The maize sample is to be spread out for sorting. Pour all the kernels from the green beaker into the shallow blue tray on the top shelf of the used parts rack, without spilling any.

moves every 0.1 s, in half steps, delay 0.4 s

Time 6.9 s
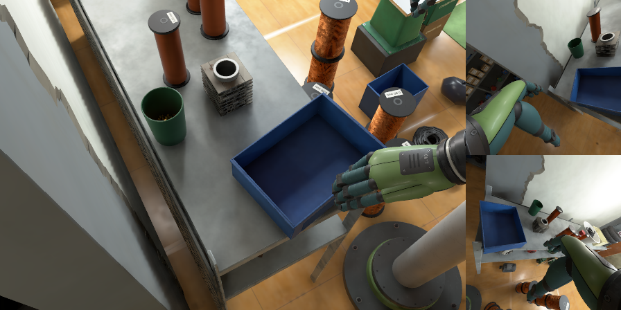C562 R602654411500600500401500511096t515488623i521606624m504606625r487607622l472604602e674649467 L553650314499600500599501489096t515512623i521394624m504394625r487393622l472396602e611661260

hold
Lt500501499i500498499
Lt500508497i500491496m500495498r500498499
Lt499515492i500484491m500490494r500492495l499495497
Lt501520487i500478485m500481487r500485490l499489492
Lt502518486m500481486r500483488l498482484
Lt500511490i500489489l499486487
Lt499506494m500493494r500492494
Lr500494495l499496495
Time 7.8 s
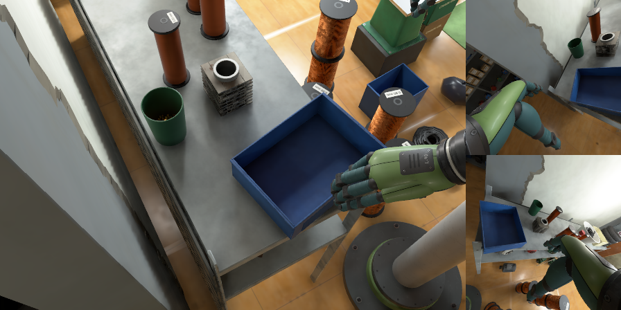C562 R602654411500600500401500511096t515488623i521606624m504606625r487607622l472604602e674649467 L553650314499600500599501489096t515522619i521386620m504387622r487389619l471393601e611661260

Li500501501m500501501r500498498l500499499
L494496506502500501500t500496504i500503502m500502502r500502502l501501501
L485492512508500503500t500493505i500505503m500503501e510486506
L471484524517500504500t500498502i500503503m500503502r500502502e507482512
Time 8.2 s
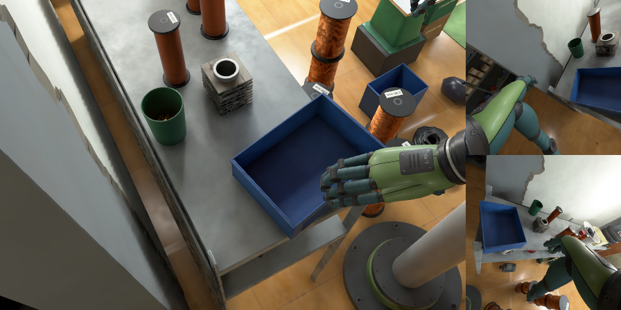C562 R602654411500600500401500511096t515488623i521606624m504606625r487607622l472604602e674649467 L553650314499600500599501489096t515536607i521371608m504370609r487373608l470378587e611661260

L456472536525502506500t500496502i500502502m500502501
L446470544529502507500t500488507i500507504m500504503
L445470545531502508500t500499501i500502501m500499500
L450472542532502509500t500494504i500505503m500502501
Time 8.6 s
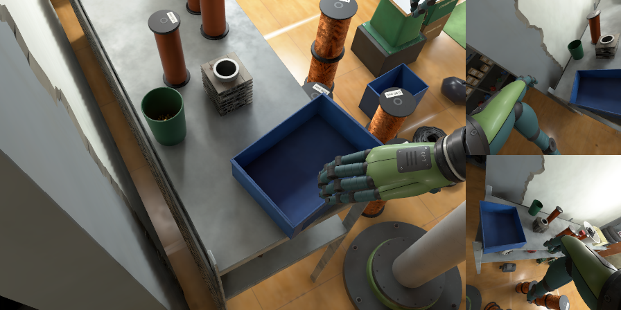C562 R602654411500600500401500511096t515488623i521606624m504606625r487607622l472604602e673649467 L551649316498600504599502489096t515532610i521374610m504373610r487374609l470378588e612659262

L452476538536502511500t500507496i500496498m500499500
L457480534537502509500
L463484528537500509500
L469486523537500509500
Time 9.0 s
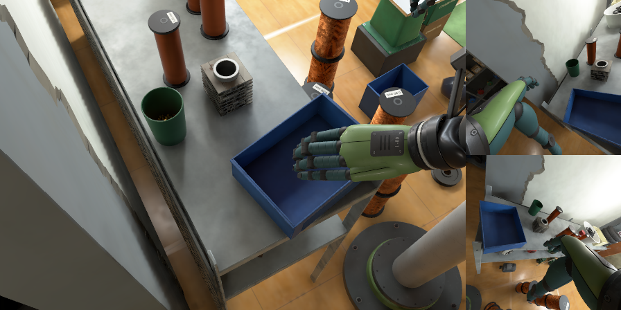C562 R602654411500600500401500511096t515488623i521606624m504606625r487607622l472604602e674649467 L539642327494596525599510488096t515526614i521378613m504375612r487374609l470378588e607658266

L471490519537502509500t500501500
L477496514537502509500
L485500509537502509500
L491502504537502509500
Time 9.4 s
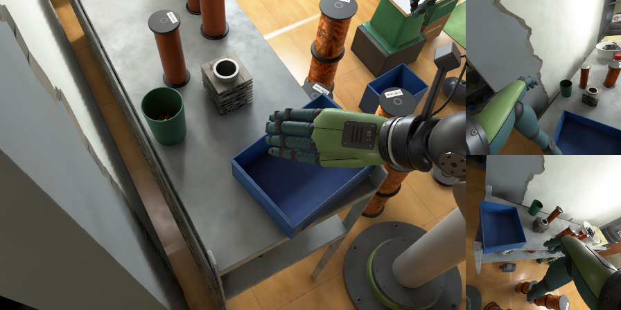C562 R602654411500600500401500511096t515488623i521606624m504606625r487607622l472604602e674649467 L530637335487585551598520491096t515531611i521375611m504374612r487374609l470378588e604662265

L494508498537502509500
L500512493537502509500
L506516487535502508500
L511520483535502508500
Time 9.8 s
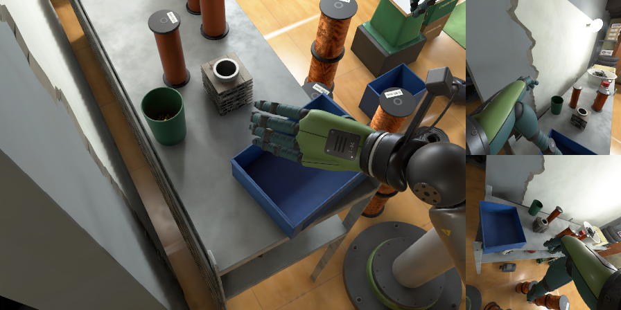C562 R602654411500600500401500511096t515488623i521606624m504606625r487607622l472604602e674649467 L525636338484569570596527495096t515532611i521375611m504374612r487374609l470378588e602669260

L515524481535502508500
L515520481529502507500
L511514486520502506500
L507510493510502504500
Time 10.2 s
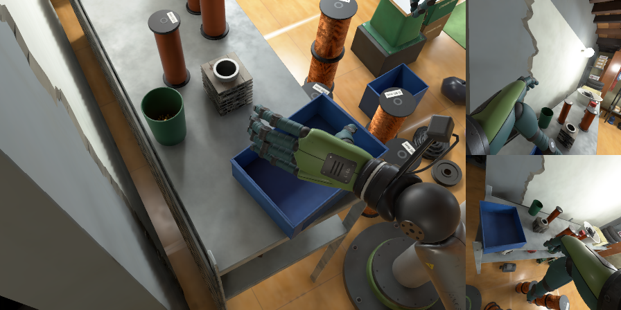C562 R602654411500600500401500511096t515488623i521606624m504606625r487607622l472604602e674650467 L525638337480543588594535504096t515532611i521375611m504374612r487374609l470378588e600689250

hold
L501500498
hold
hold
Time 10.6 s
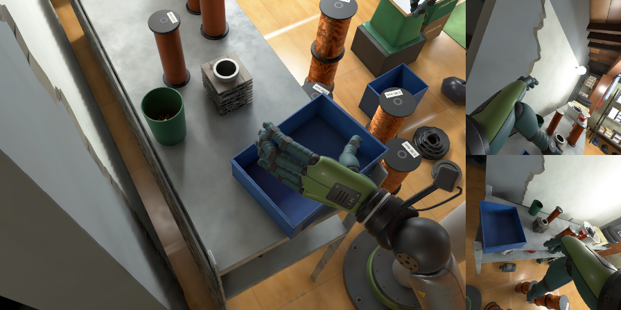C562 R602654411500600500401500511096t515488623i521606624m504606625r487607622l472604602e674650467 L528641334480525595592539510096t515532611i521375611m504374612r487374609l470378588e600702247

hold
L498500499501500498500
L498498496504500498500
L497498493505498496500
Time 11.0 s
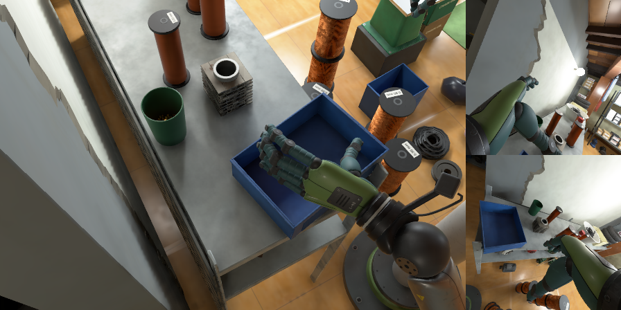C562 R602654411500600500401500511096t515488623i521606624m504606625r487607622l472604602e674649467 L528641333480524595592539509096t515532611i521375611m504374612r487374609l470378588e600702247

L495498490505498496500
L494498487506498494500
L492496483509498494500
L491496480512498493500
L491496477513498491500
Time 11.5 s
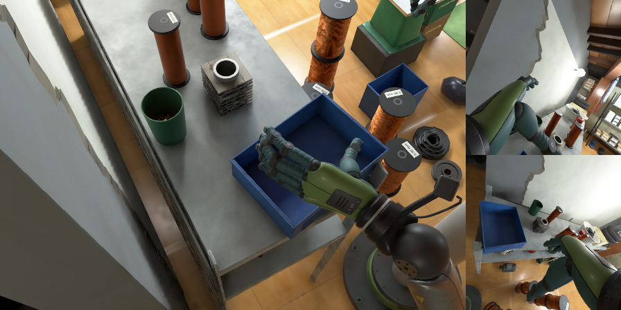C562 R602654411500600500401500511096t515488623i521606624m504606625r487607622l472604602e674649467 L528641332480522595592537511096t515532611i521375611m504374612r487374609l470378588e600703247

L489496476514496490500e508504495
L488496474515496488500e508502495
L488494471518498487500e504508498
L491494470519498486500e501510498
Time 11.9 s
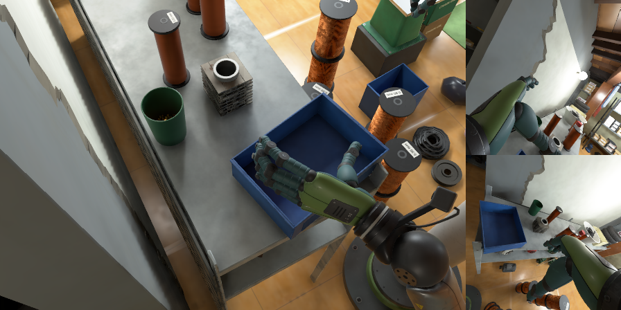C562 R602654411500600500401500511096t515488623i521606624m504606625r487607622l472604602e674649467 L526640329479517596594532514096t515532611i521375611m504374612r487374609l470378588e600704246

L490494467520498487500e501510498
L488494466520498487500
L490492467523498486500
L487494468524498485500
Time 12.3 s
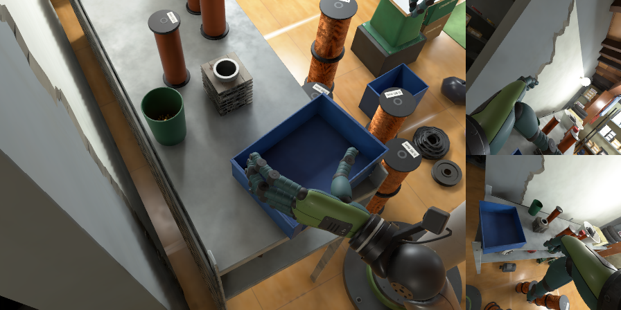C562 R602655411500600500401500511096t515488623i521606624m504606625r487607622l472604602e674650467 L523639323479506597596520520096t515532611i521375611m504374612r487374609l470378588e601706246

L485496467525498483500
L483498470525500483500
L481498474525500483500
L479500477525500483500
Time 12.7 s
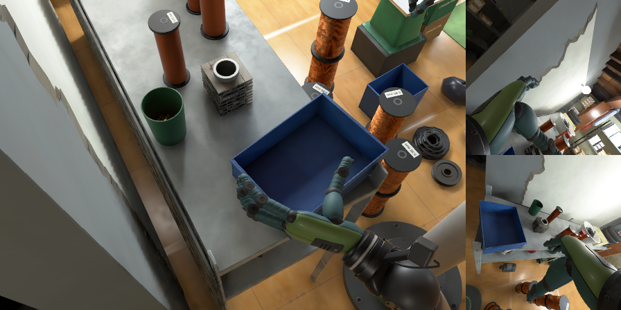C562 R602655411500600500401500511096t515488623i521606624m504606625r487607622l472604602e673649467 L519637316477493597597505523096t515532611i521375611m504374612r487374609l470378588e601709246

R500500500 L478498479526502481500e492508505
L479496482526502481500e488508507
L475492479533504478500e485508509
L471494482534504477500e482506513
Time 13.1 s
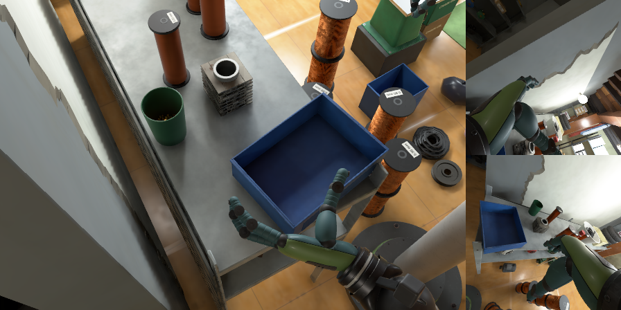C562 R602654411500600500401500511096t515488623i521606624m504606625r487607622l472604602e673650467 L515636309475477594597488523096t515532611i521375611m504374612r487374609l470378588e600711246

L474492486534504477500e482502513
L478494493526504481500e486498510
L477496499522504483500e486496510
L471502508518504483500e481496514
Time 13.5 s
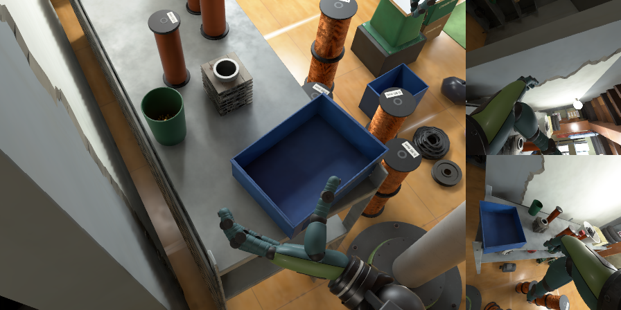C562 R602654411500600500401500511096t515488623i521606624m504606625r487607622l472604602e674649467 L512635306473466590595475519096t515532611i521375611m504374612r487374609l470378588e599712247

L463516524511502483500e478494517
L451532547502500485500e474494522
L443550568491498487500e468492527
L439566584480496490500e466490531
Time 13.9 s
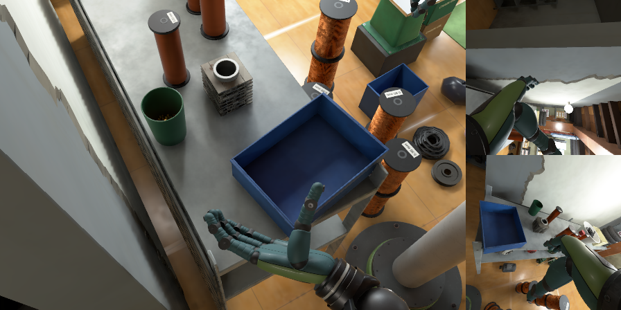C562 R602654411500600500401500511096t515488623i521606624m504606625r487607622l472604602e673649467 L506633303470451582590458508096t515532611i521375611m504374612r487374609l470378588e595712249

L441576595473496494500e467488533
L448582600466496497500e469486534
L453586600461496501500e469486534
L460584596462498504500e470484536
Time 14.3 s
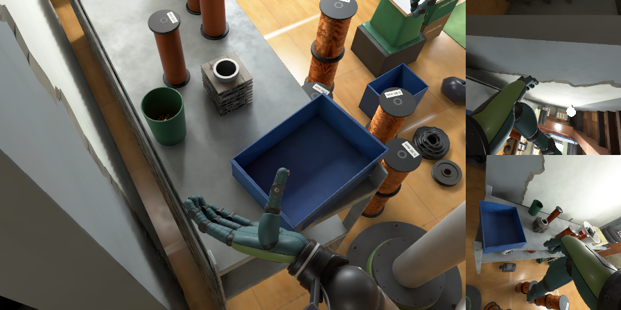C562 R602654411500600500401500511096t515488623i521606624m504606625r487607622l472604602e673649467 L493642315464455582584447508096t515532611i521375611m504374612r487374609l470378588e587710256

L469580589462500504500e473482535
L477574580461500506500e477480533
L480570575461500509500e478480534
L484562566464500508500e481480530
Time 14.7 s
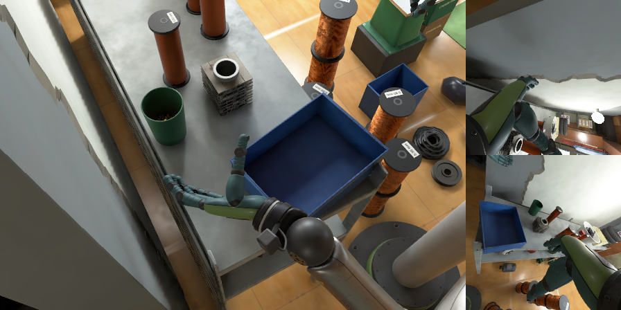C562 R602654411500600500401500511096t515488623i521606624m504606625r487607622l472604602e673649467 L483659335461475589583449522096t515532611i521375611m504374612r487374609l470378588e582708262

L487560558466500509500e483478530
L490554548467502510500e487478527
L493546541470502509500e489480524
L494542536470502509500e489482524
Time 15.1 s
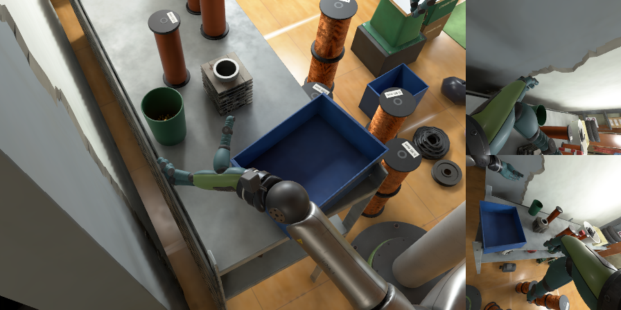C562 R602654411500600500401500511096t515488623i521606624m504606625r487607622l472604602e673649467 L477678355462503592586464536096t515532611i521375611m504374612r487374609l470378588e575703271

L495538530473502509500e492482521
L495532523476502508500e494482517
L495528518480500509500e495486516
L498522515484500506500e496488514
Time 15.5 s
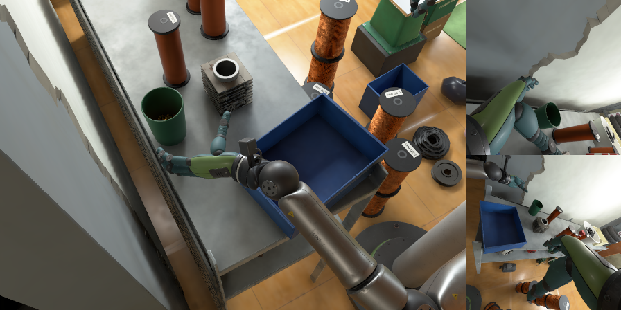C562 R602654411500600500401500511096t515488623i521606624m504606625r487607622l472604602e673649467 L474690366462522590588480542096t515532611i521375611m504374612r487374609l470378588e573698277

L499518513485502505500e498488511
L497514508488502504500e497490508
L497510505491500504500e498494506
L499506502e500498504
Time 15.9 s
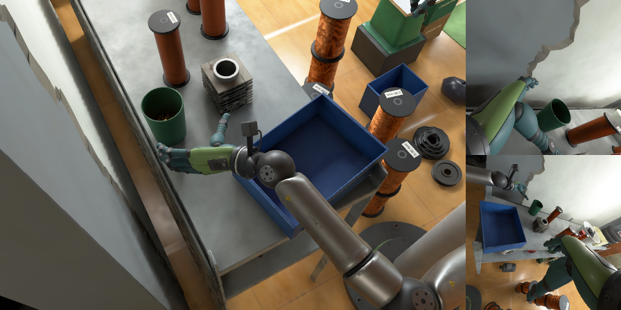C562 R602654411500600500401500511096t515488623i521606624m504606625r487607622l472604602e673649467 L473698370461535585590494544096t515532611i521375611m504374612r487374609l470378588e572695280

L501502503e500498500
hold
hold
L491508511t500499501i500501501m500501501r500501501
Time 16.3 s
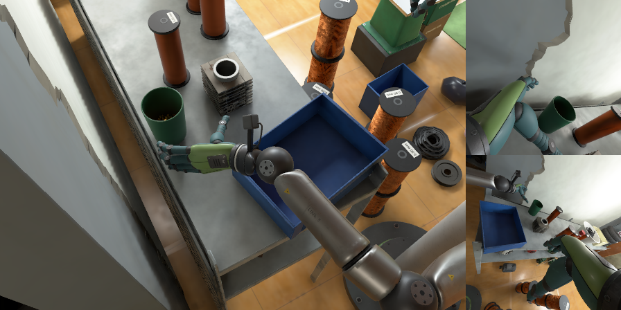C562 R602654411500600500401500511096t515488623i521606624m504606625r487607622l472604602e673649467 L473700372460541582590500543096t515532611i521375611m504374612r487374609l470378588e571694281

L480520523t500493504i500507505m500507505r500507505l501505505
L465536540t500487508i500512509m500512509r500512509l501509509
L453546548i500512508m500512508r500512508l501509509
L448552555i500505503m500505503r500505503l501504503
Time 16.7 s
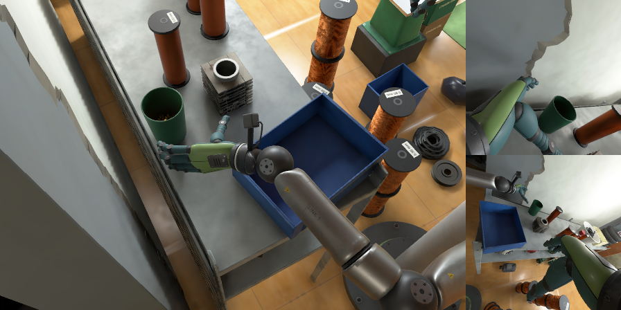C562 R602654411500600500401500511096t515488623i521606624m504606625r487607622l472604602e673649467 L473701372460541582590500543096t515532611i521375611m504374612r487374609l470378588e571694282

L450550556i500503502m500503502r500503502l500504503e474514581
L455542556t500501500i500499500m500499500e479512581
L461530553t500500499i500507503m500505502l500502502e484514580
L470522547t500506497i500501501m500501501
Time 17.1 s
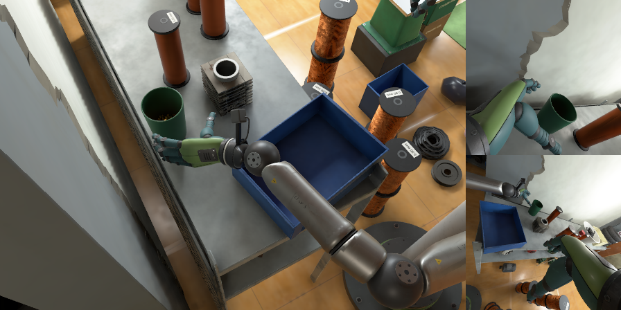C562 R602654411500600500401500511096t515488623i521606624m504606625r487607622l472604602e673649467 L466708380461541582590500543096t515522618i521385619m504384620r487384616l471386595e567696291

L479516541499500502500t500498501i500501500m500501500
L484508528t500499501i500498499m500499500
L490504515
L496500507
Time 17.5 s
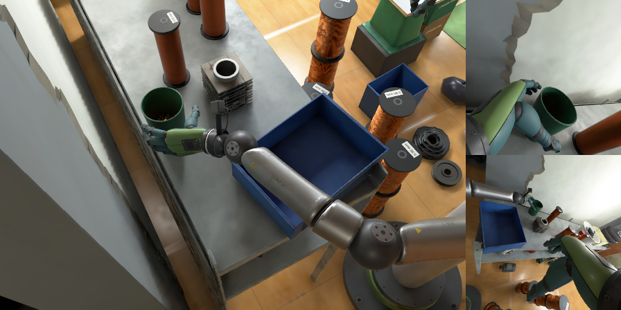C562 R602654411500600500401500511096t515488623i521606624m504606625r487607622l472604602e674649467 L455718394461541583590500543096t515519619i521390621m504388622r487387618l472389598e561700313

hold
hold
hold
Lt500494503i500499500m500505503r500505503l500508505
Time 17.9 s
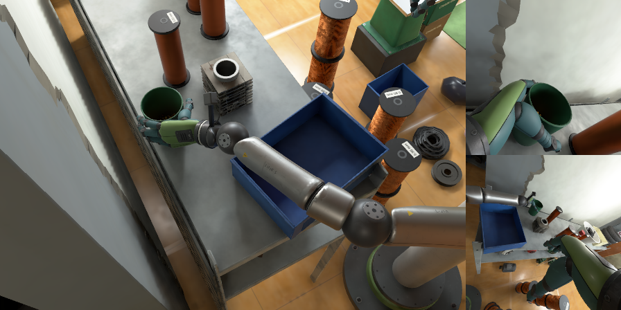C562 R602654411500600500401500511096t515488623i521606624m504606625r487607622l472604602e673649467 L452719399461541582590500543096t515518620i521388621m504388622r487387618l472390598e561701319

hold
Lt500494503m500505503r500506503
Lt500499500m500506501r500506501
Lm500506500r500506500
Lr500505500l500498499
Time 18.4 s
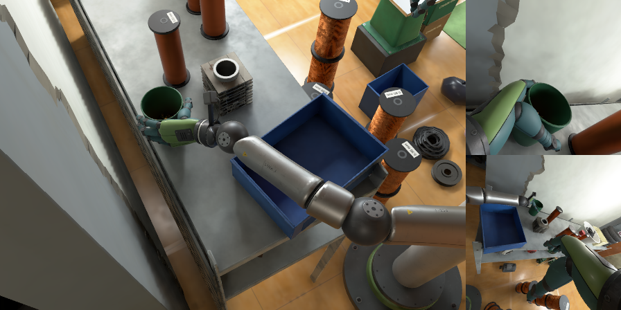C562 R602654411500600500401500511096t515488623i521606624m504606625r487607622l472604602e673649467 L452719399461541582590500543096t515515622i521387620m504391624r488390620l472396602e561701319

Lt500496501i500504501m500500501r500501500l500496498
Lt500487504i500507503m500501501
Lt500480505i500510504m500504501l500499500
Lt500481504i500509503l500502501
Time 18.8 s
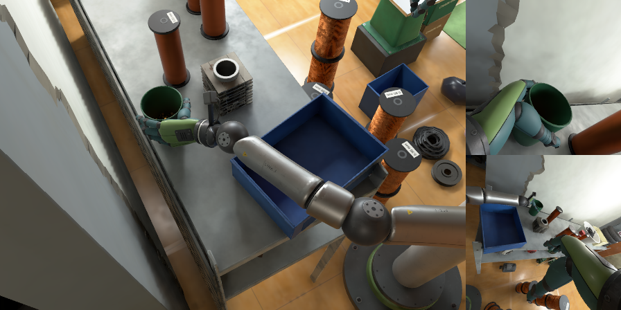C562 R602654411500600500401500511096t515488623i521606624m504606625r487607622l472604602e673649467 L452719399461541582590500543096t515514622i521387620m504397625r488398621l472397603e561701319

L500496500t501479504i500514505m500510500r500501500
L500486500t501480504r500504500l501500500
L500466500m500511500l500498499
L500444500m500508500
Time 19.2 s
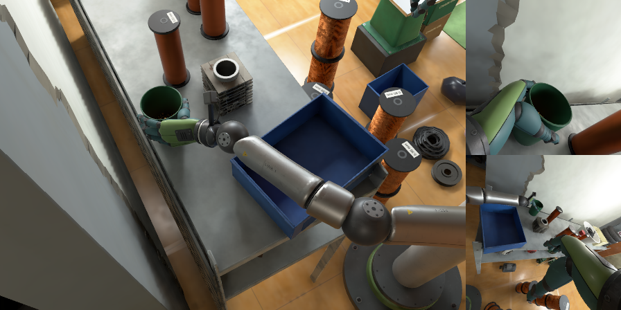C562 R602654411500600500401500511096t515488623i521606624m504606625r487607622l472604602e673649467 L452719399461541582590500543096t515508624i521390622m504396626r488397621l472395602e561701319

L502428501r500503501l500501500
L500420500e507466514
L500430500e506468516
L500450500i500513504l500498499
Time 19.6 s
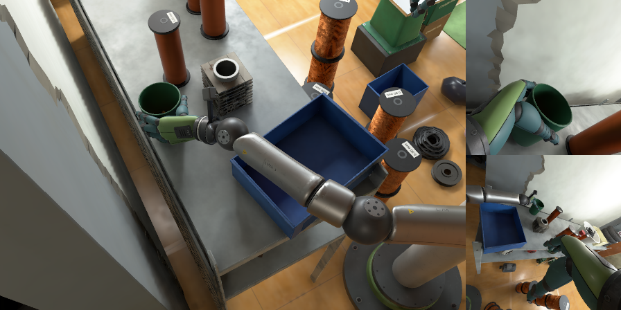C562 R602654411500600500401500511096t515488623i521606624m504606625r487607622l472604602e673649467 L452713399461541582590500543096t514510624i521391623m504397625r487399621l472394601e561699320

L500472500
hold
hold
hold
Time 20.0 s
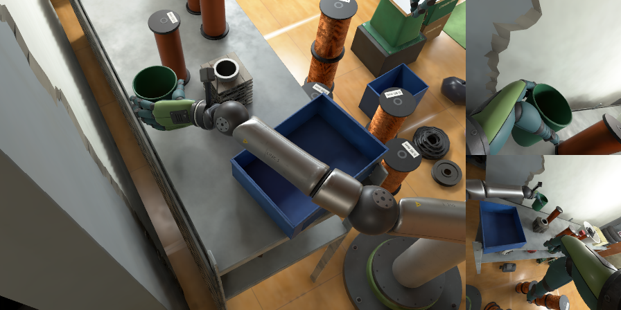C562 R602654411500600500401500511096t515488623i521606624m504606625r487607622l472604602e673649467 L452698399461541582590500543096t514510624i521391623m503397625r487399622l472395602e563693323

L508508495
L518516487499502502500
L534514472494504510500
L552508460488504519500
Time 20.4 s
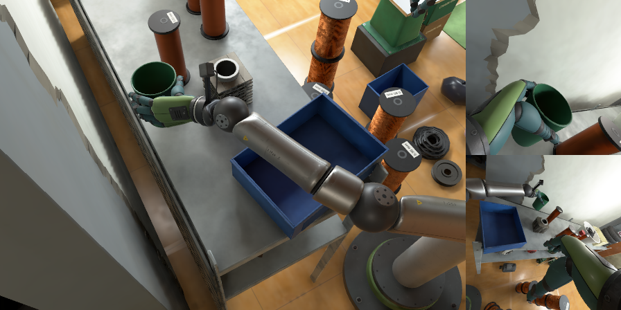C562 R602654411500600500401500511096t515488623i521606624m504606625r487607622l472604602e673649467 L452697399461541582590500543096t514510624i521391623m503397625r487399622l472394601e563693323

L565500454485506524500t502479504i499511504m501508501r500502500
L568490453485506524500e521498400
L569482451487506525500e526502407
L571478453486508526500e528508411
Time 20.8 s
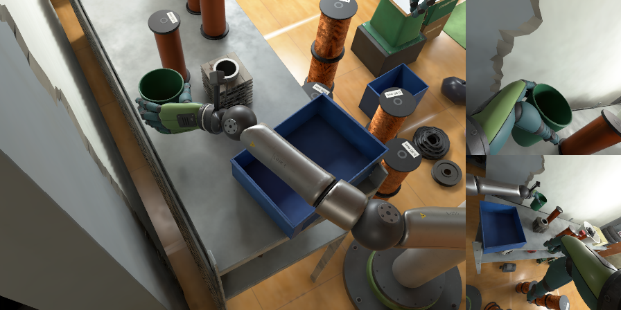C562 R602654411500600500401500511096t515488623i521606624m504606625r487607622l472604602e673650467 L459700394459542581591509541096t514510624i521391623m503398625r487399622l472394601e564691308

L571474453484508525500r500503500e531512418
L570472454486506526500e532514423
L568472456486506526500
L567474458486506526500r500501500
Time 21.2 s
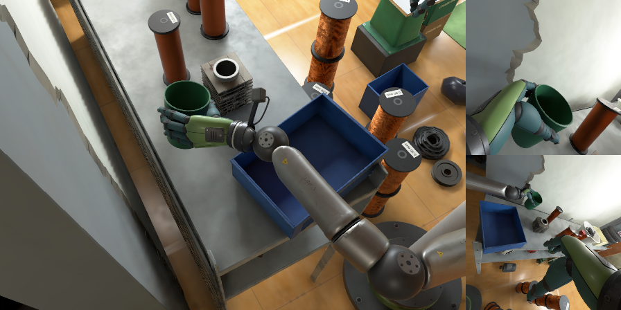C562 R602654411500600500401500511096t515488623i521606624m504606625r487607622l472604602e673650467 L474697383454542578588531535096t515509624i520391623m504399626r487400622l472394601e569692287

L567478458484506528500
L564484460484506528500
L561490463486506529500t499480503i501511503
L560496465485506531500
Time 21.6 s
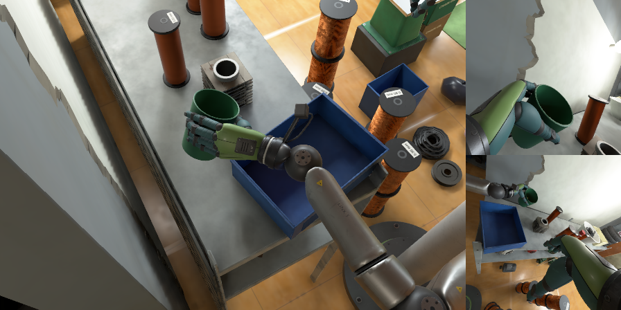C562 R602654411500600500401500511096t515488623i521606624m504606625r487607622l472604602e673650467 L489691373449541576581551527096t516509624i520391623m504399626r487401621l472394601e577696271

L554500471485506531500
L551502476486504534500i500508503m500503500
L545506481486504534500
L539506484486504534500
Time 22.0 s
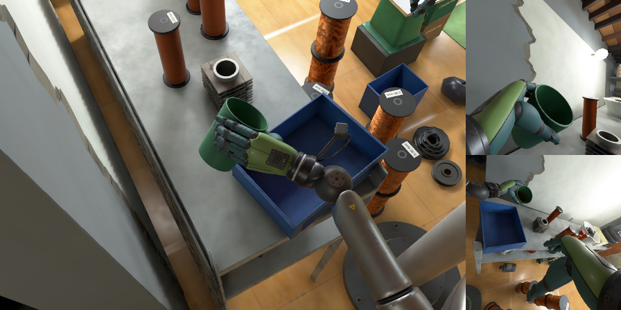C562 R602654411500600500401500511096t515488623i521606624m504606625r487607622l472604602e673650467 L502689366444538573570568519096t515510624i520392623m504400626r487401621l472394601e583701262

L528506489484502532500t501478504r500499500
L520504498486502534500
L514502504487502532500
L511500505486502529500i501508502r500501500
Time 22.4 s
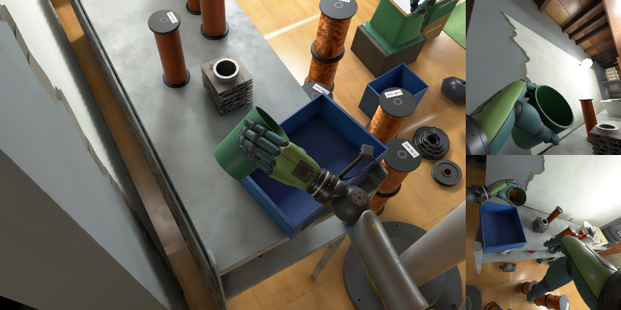C562 R602654411500600500401500511096t515488623i521606624m504606625r487607622l472604602e673650467 L513689360436530571548587507096t515510624i520393624m504401626r487402621l472394601e592710252

L511496505487500527500
L511494505489500529500
L510490506490500527500t499479504
L508488505489500524500
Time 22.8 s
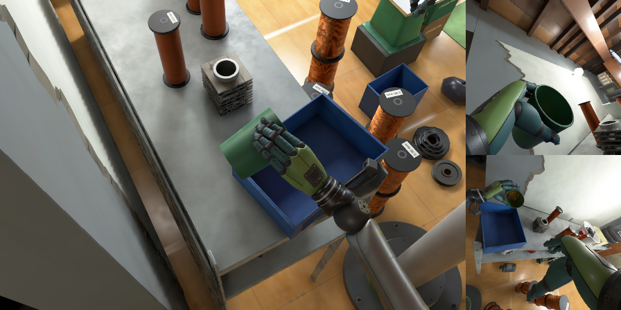C562 R602654411500600500401500511096t515488623i521606624m504606625r487607622l472604602e673649467 L517690360430522568527596496096t515510624i520392623m504400626r487401621l472394601e594712251

L511484505488500526500
L511484505488502526500
L511482505489502524500
L511480505491500525500
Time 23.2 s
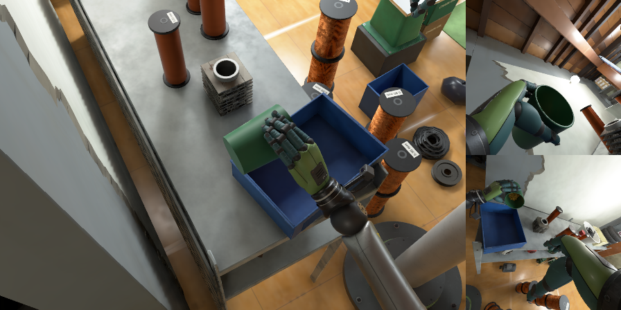C562 R602654411500600500401500511096t515488623i521606624m504606625r487607622l472604602e673649467 L519688361427514566507599488096t515511623i521392623m504401626r487402621l472394601e593712251

L513480506491500525500i500507502r500499500
L513480506489500524500
L513478506488500526500t500476504i500512504m500505500r500501500
L515476507489500529500e499490502
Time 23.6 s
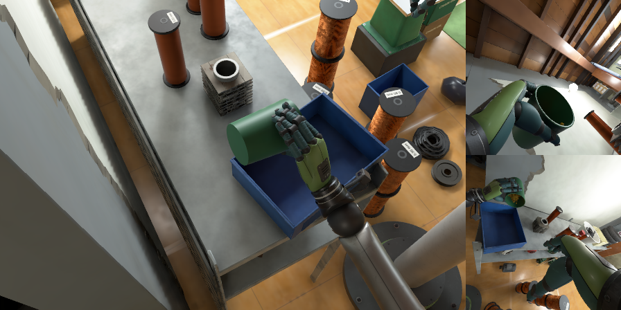C562 R602654411500600500401500511096t515488623i521606624m504606625r487607622l472604602e673649467 L521683362425505566488597480096t515511623i521392623m504401626r487402621l472394601e593712251

L515476507489502529500
L516476505489502529500t500476504i500512504r500503501
L510484504490500520500
L507488504494500513500
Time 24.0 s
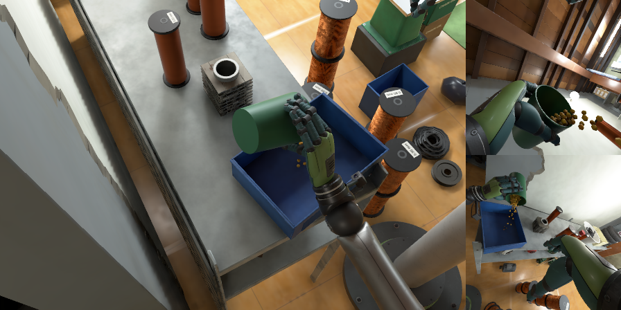C562 R602654411500600500401500511096t515488623i521606624m504606625r487607622l472604602e673649467 L524679364425497566472592472096t515510624i521393624m504401626r487402621l472394601e593712251

L503494502497500508500
hold
hold
hold
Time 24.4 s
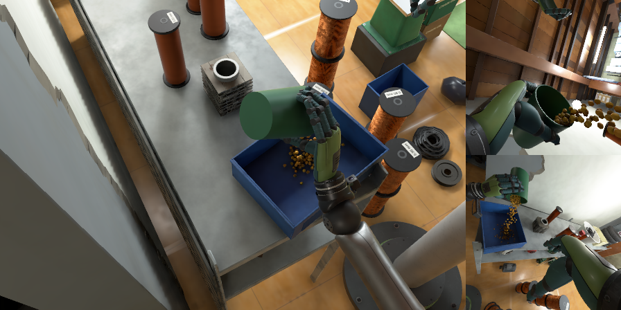C562 R602654411500600500401500511096t515488623i521606624m504606625r487607622l472604602e673649467 L526674365426489567456583466096t515510624i521394624m504401626r487403622l472394601e593710251

hold
hold
hold
hold
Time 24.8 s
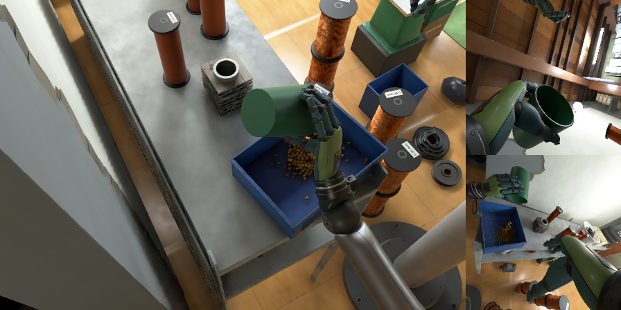C562 R602654411500600500401500511096t515488623i521606624m504606625r487607622l472604602e673649467 L527674365427488567455582465096t515510624i521394624m504401626r487402622l472394601e592710252

hold
hold
L502504501503500495500
L502508501506500487500
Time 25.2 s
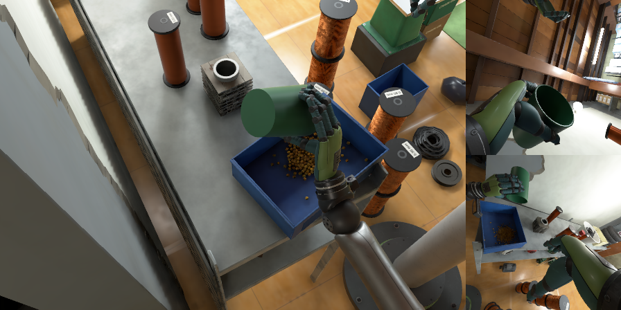C562 R602654411500600500401500511096t515488623i521606624m504606625r487607622l472604602e673649467 L527674365427488567455582465096t515510624i521394624m504401626r487402622l472394601e592710252

L502510501510500480500
L500514500514498474500
L500518500518498469500
L500518500518500469500
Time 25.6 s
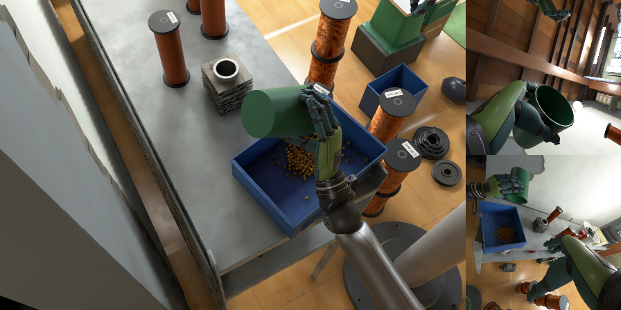C562 R602654411500600500401500511096t515488623i521606624m504606625r487607622l472604602e673649467 L527675365426490566459585467096t515510624i521394624m504401626r487402622l472394601e593710251

L495516504518500469500
L487516506518498469500
L479514510518498469500
L471514512518500469500
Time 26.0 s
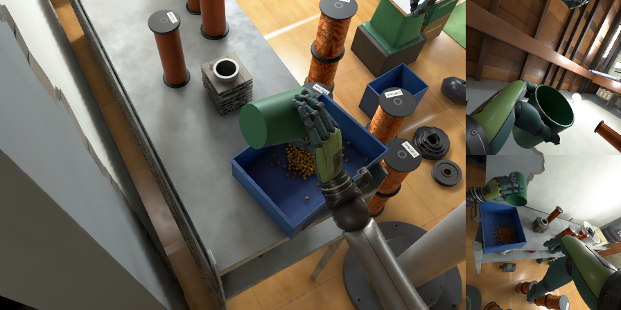C562 R602654411500600500401500511096t515488623i521606624m504606625r487607622l472604602e673649467 L527679365424498565479595478096t515510624i521394624m504401626r487402622l472394601e593711251

L464514515518500469500
L458512518518498469500e473480528
L453512522518498469500e470476533
L448514522518498469500
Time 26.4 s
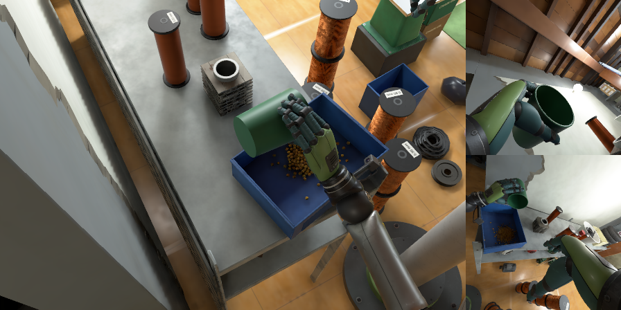C562 R602654411500600500401500511096t515488623i521606624m504606625r487607622l472604602e673649467 L522682367425507565503600492096t515510624i521394624m504401626r487402622l472394601e589710254

L444518524518500469500
L442520524517500470500
L441522526515498469500
L441522526515498469500e471484541
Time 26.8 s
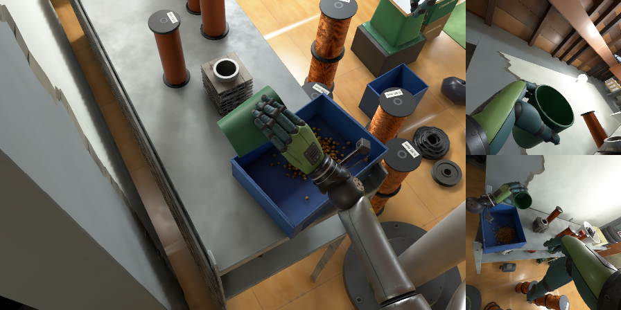C562 R602654411500600500401500511096t515488623i521606624m504606625r487607622l472604602e673649467 L512686371427516567527596506096t515510624i521394624m504401626r487402622l472394601e583705261

L442522524517498470500e473484542
L439522525517498470500e474488545
L436522526517498470500e475492546
L436520526517498470500e474492548
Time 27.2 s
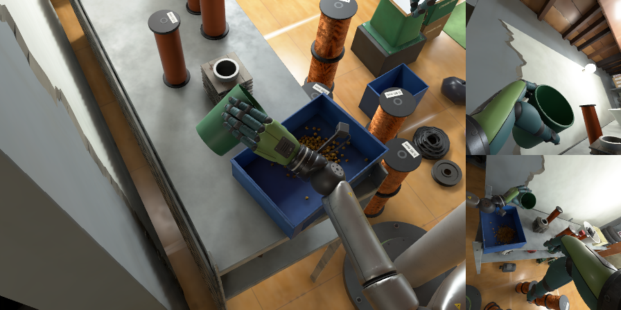C562 R602654411500600500401500511096t515488623i521606624m504606625r487607622l472604602e673649467 L499691377432524569549585518096t515510624i521394624m504401626r487402622l472394601e576703270

L438520527517500470500e477490547
L439518525517500470500e480490549
L437516524517498470500e481490552
L439514525517498470500e482488555
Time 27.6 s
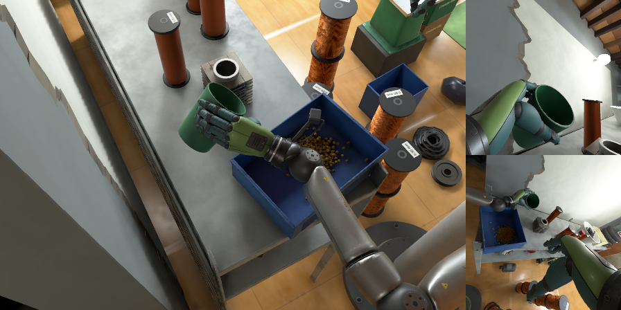C562 R602654411500600500401500511096t515488623i521606624m504606625r487607622l472604602e673649467 L485696383438530572567569529096t515510624i521394624m504401626r487402622l472394601e570701280

L440514523517498470500e485486557
L440514523517498470500e486484560
L443512523515498469500
L446514522515498469500
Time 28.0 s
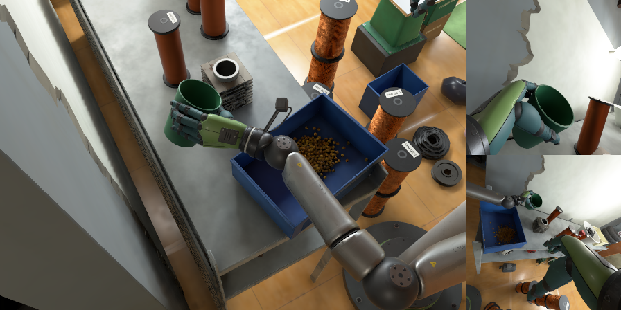C562 R602654411500600500401500511096t515488623i521606624m504606625r487607622l472604602e673649467 L471700389445534577580547537096t515510624i521394624m504401626r487402622l472394601e566699292

L449516520518498469500
L453522518517498470500
L471534512510498480500
L487550506506500490500
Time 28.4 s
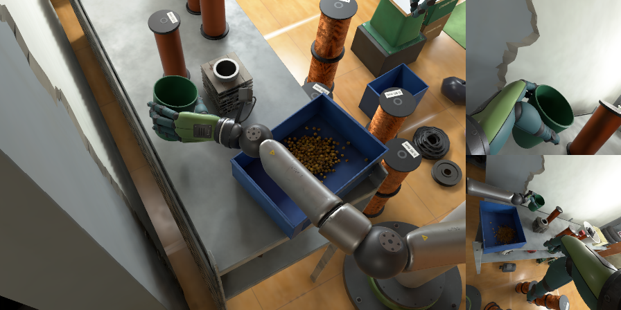C562 R602654411500600500401500511096t515488623i521606624m504606625r487607622l472604602e673649467 L459703394453535581588522541096t515509624i521394624m504401626r487402622l472394601e563695306

L493550500
L497542498
L500528500
L502516501
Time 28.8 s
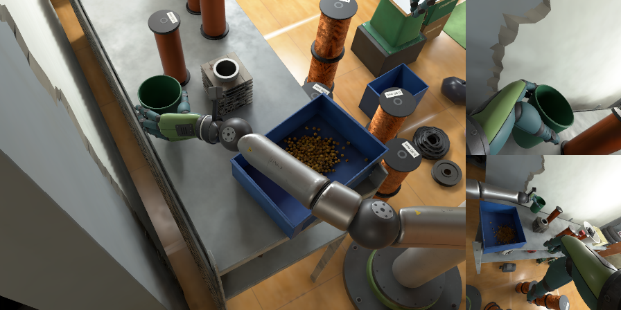C562 R602654411500600500401500511096t515488623i521606624m504606625r487607622l472604602e673649467 L453710397458535584590505543096t515509624i521394624m504401626r487402622l472394601e562695315

hold
hold
L501500498
hold
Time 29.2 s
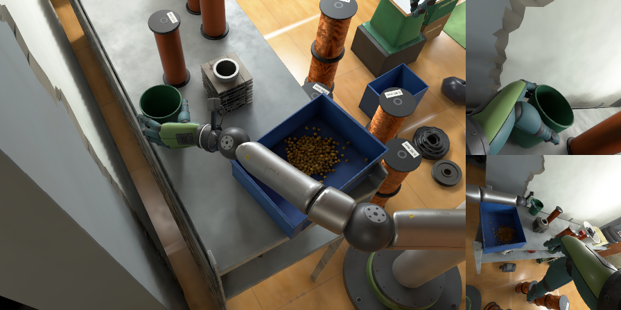C562 R602654411500600500401500511096t515488623i521606624m504606625r487607622l472604602e673649467 L452718397459535584590503543096t515509624i521394624m504401626r487402622l472394601e561700316

hold
Lt501482504i500509503m500505500r500502500
L501500498t500494502i500503501m500502500r500501500
Lt500501500i500499500m500499500r500499500
Lm500498500r500498500l500498499
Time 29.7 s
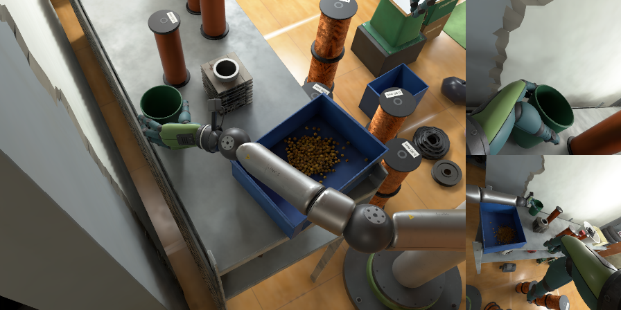C562 R602654411500600500401500511096t515488623i521606624m504606625r487607622l472604602e673649467 L452718397459535584590503543096t515509624i521394624m504401626r487402622l472394601e561701315

Lt500501500i500498499m500497500r500497500l500497498
L501500498i500498499m500497500r500497500l500497498
Lt500505498i500494496m500493498r500493500l500495496
L499498497t500510495i500489493m500487495r500485495l500493494
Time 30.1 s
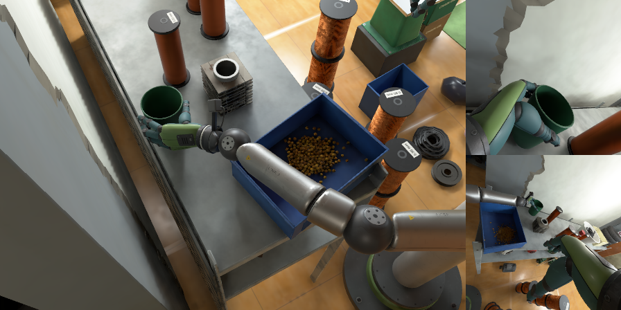C562 R602654411500600500401500511096t515488623i521606624m504606625r487607622l472604602e673649467 L452718397459535584590504543096t515512623i521392623m504400626r487402622l472394601e561701315

L503496492t500513493i500487491m500483491r500482491l499489490
L507490485t500512493i500489492m500487492r501488493
L513480473t503508495i500495496m500492494r500491494
L518470461t501504497i500500499m500496497
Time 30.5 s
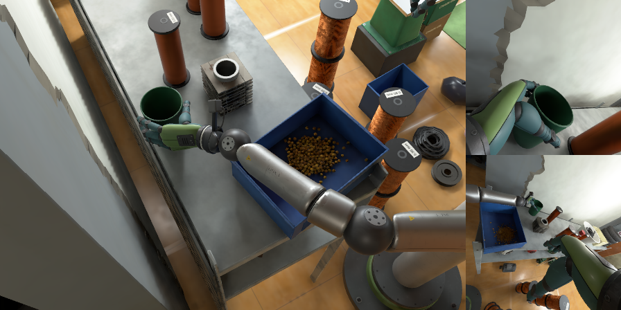C562 R602654411500600500401500511096t515488623i521606624m504606625r487607622l472604602e673649467 L452718397459535584590504543096t515517621i521387620m504392624r487393621l472389598e561701315

L523464453t499501498i500501501r500496497l500498498
L525458450501500498500t498500499i500501501l500499499
L523454448
L525448450e522470447
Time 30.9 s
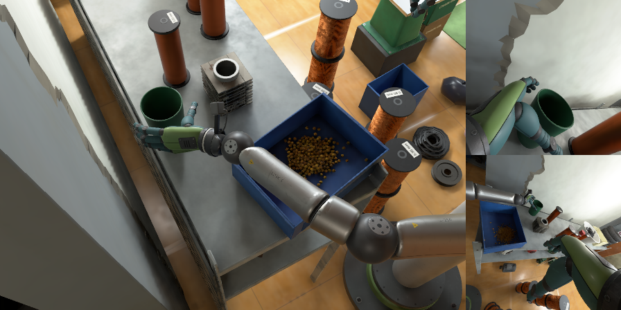C562 R602654411500600500401500511096t515488623i521606624m504606625r487607622l472604602e673649467 L454715392458535584590504543096t516528615i521377613m504379616r487380613l472382591e562700310

L523444453
L520444458
L512456470
L509470482
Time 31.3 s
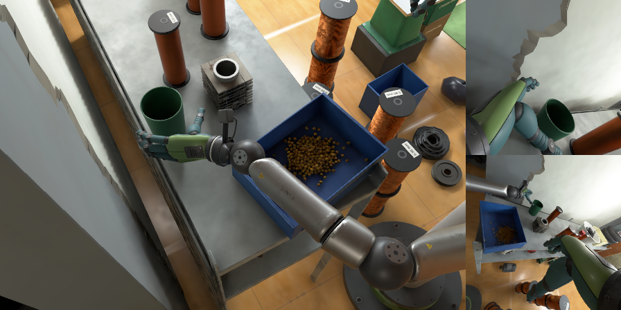C562 R602654411500600500401500511096t515488623i521606624m504606625r487607622l472604602e673650467 L460703380458534584590503544096t515528614i521378614m504378615r488377611l471381591e566694294

L504484493
hold
hold
hold
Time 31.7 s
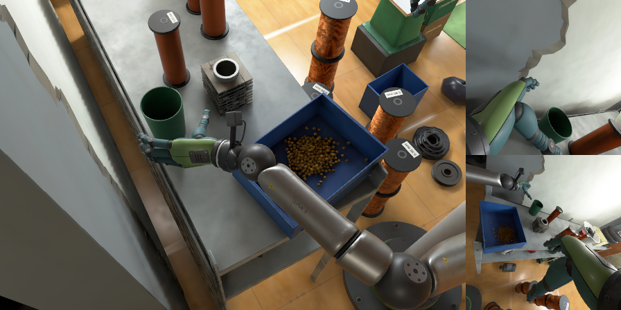C562 R602654411500600500401500511096t515488623i521606624m504606625r487607622l472604602e673650467 L464694373459535584590503543096t515528614i521378614m504378615r488377611l471381591e570690288

hold
hold
hold
hold
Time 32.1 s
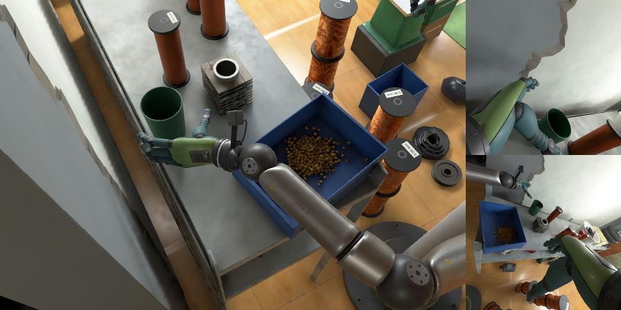C562 R602654411500600500401500511096t515488623i521606624m504606625r487607622l472604602e673649467 L464693372459535584590503543096t515528614i521378614m504378615r488377611l471381591e570690288

hold
hold
hold
hold
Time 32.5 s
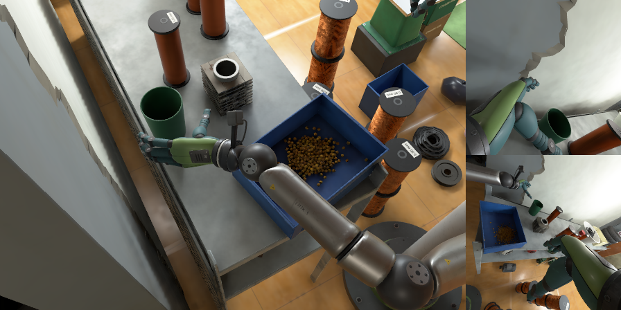C562 R602654411500600500401500511096t515488623i521606624m504606625r487607622l472604602e673649467 L464693372459535584590503543096t515528614i521378614m504378615r488377611l471381591e570690288

done
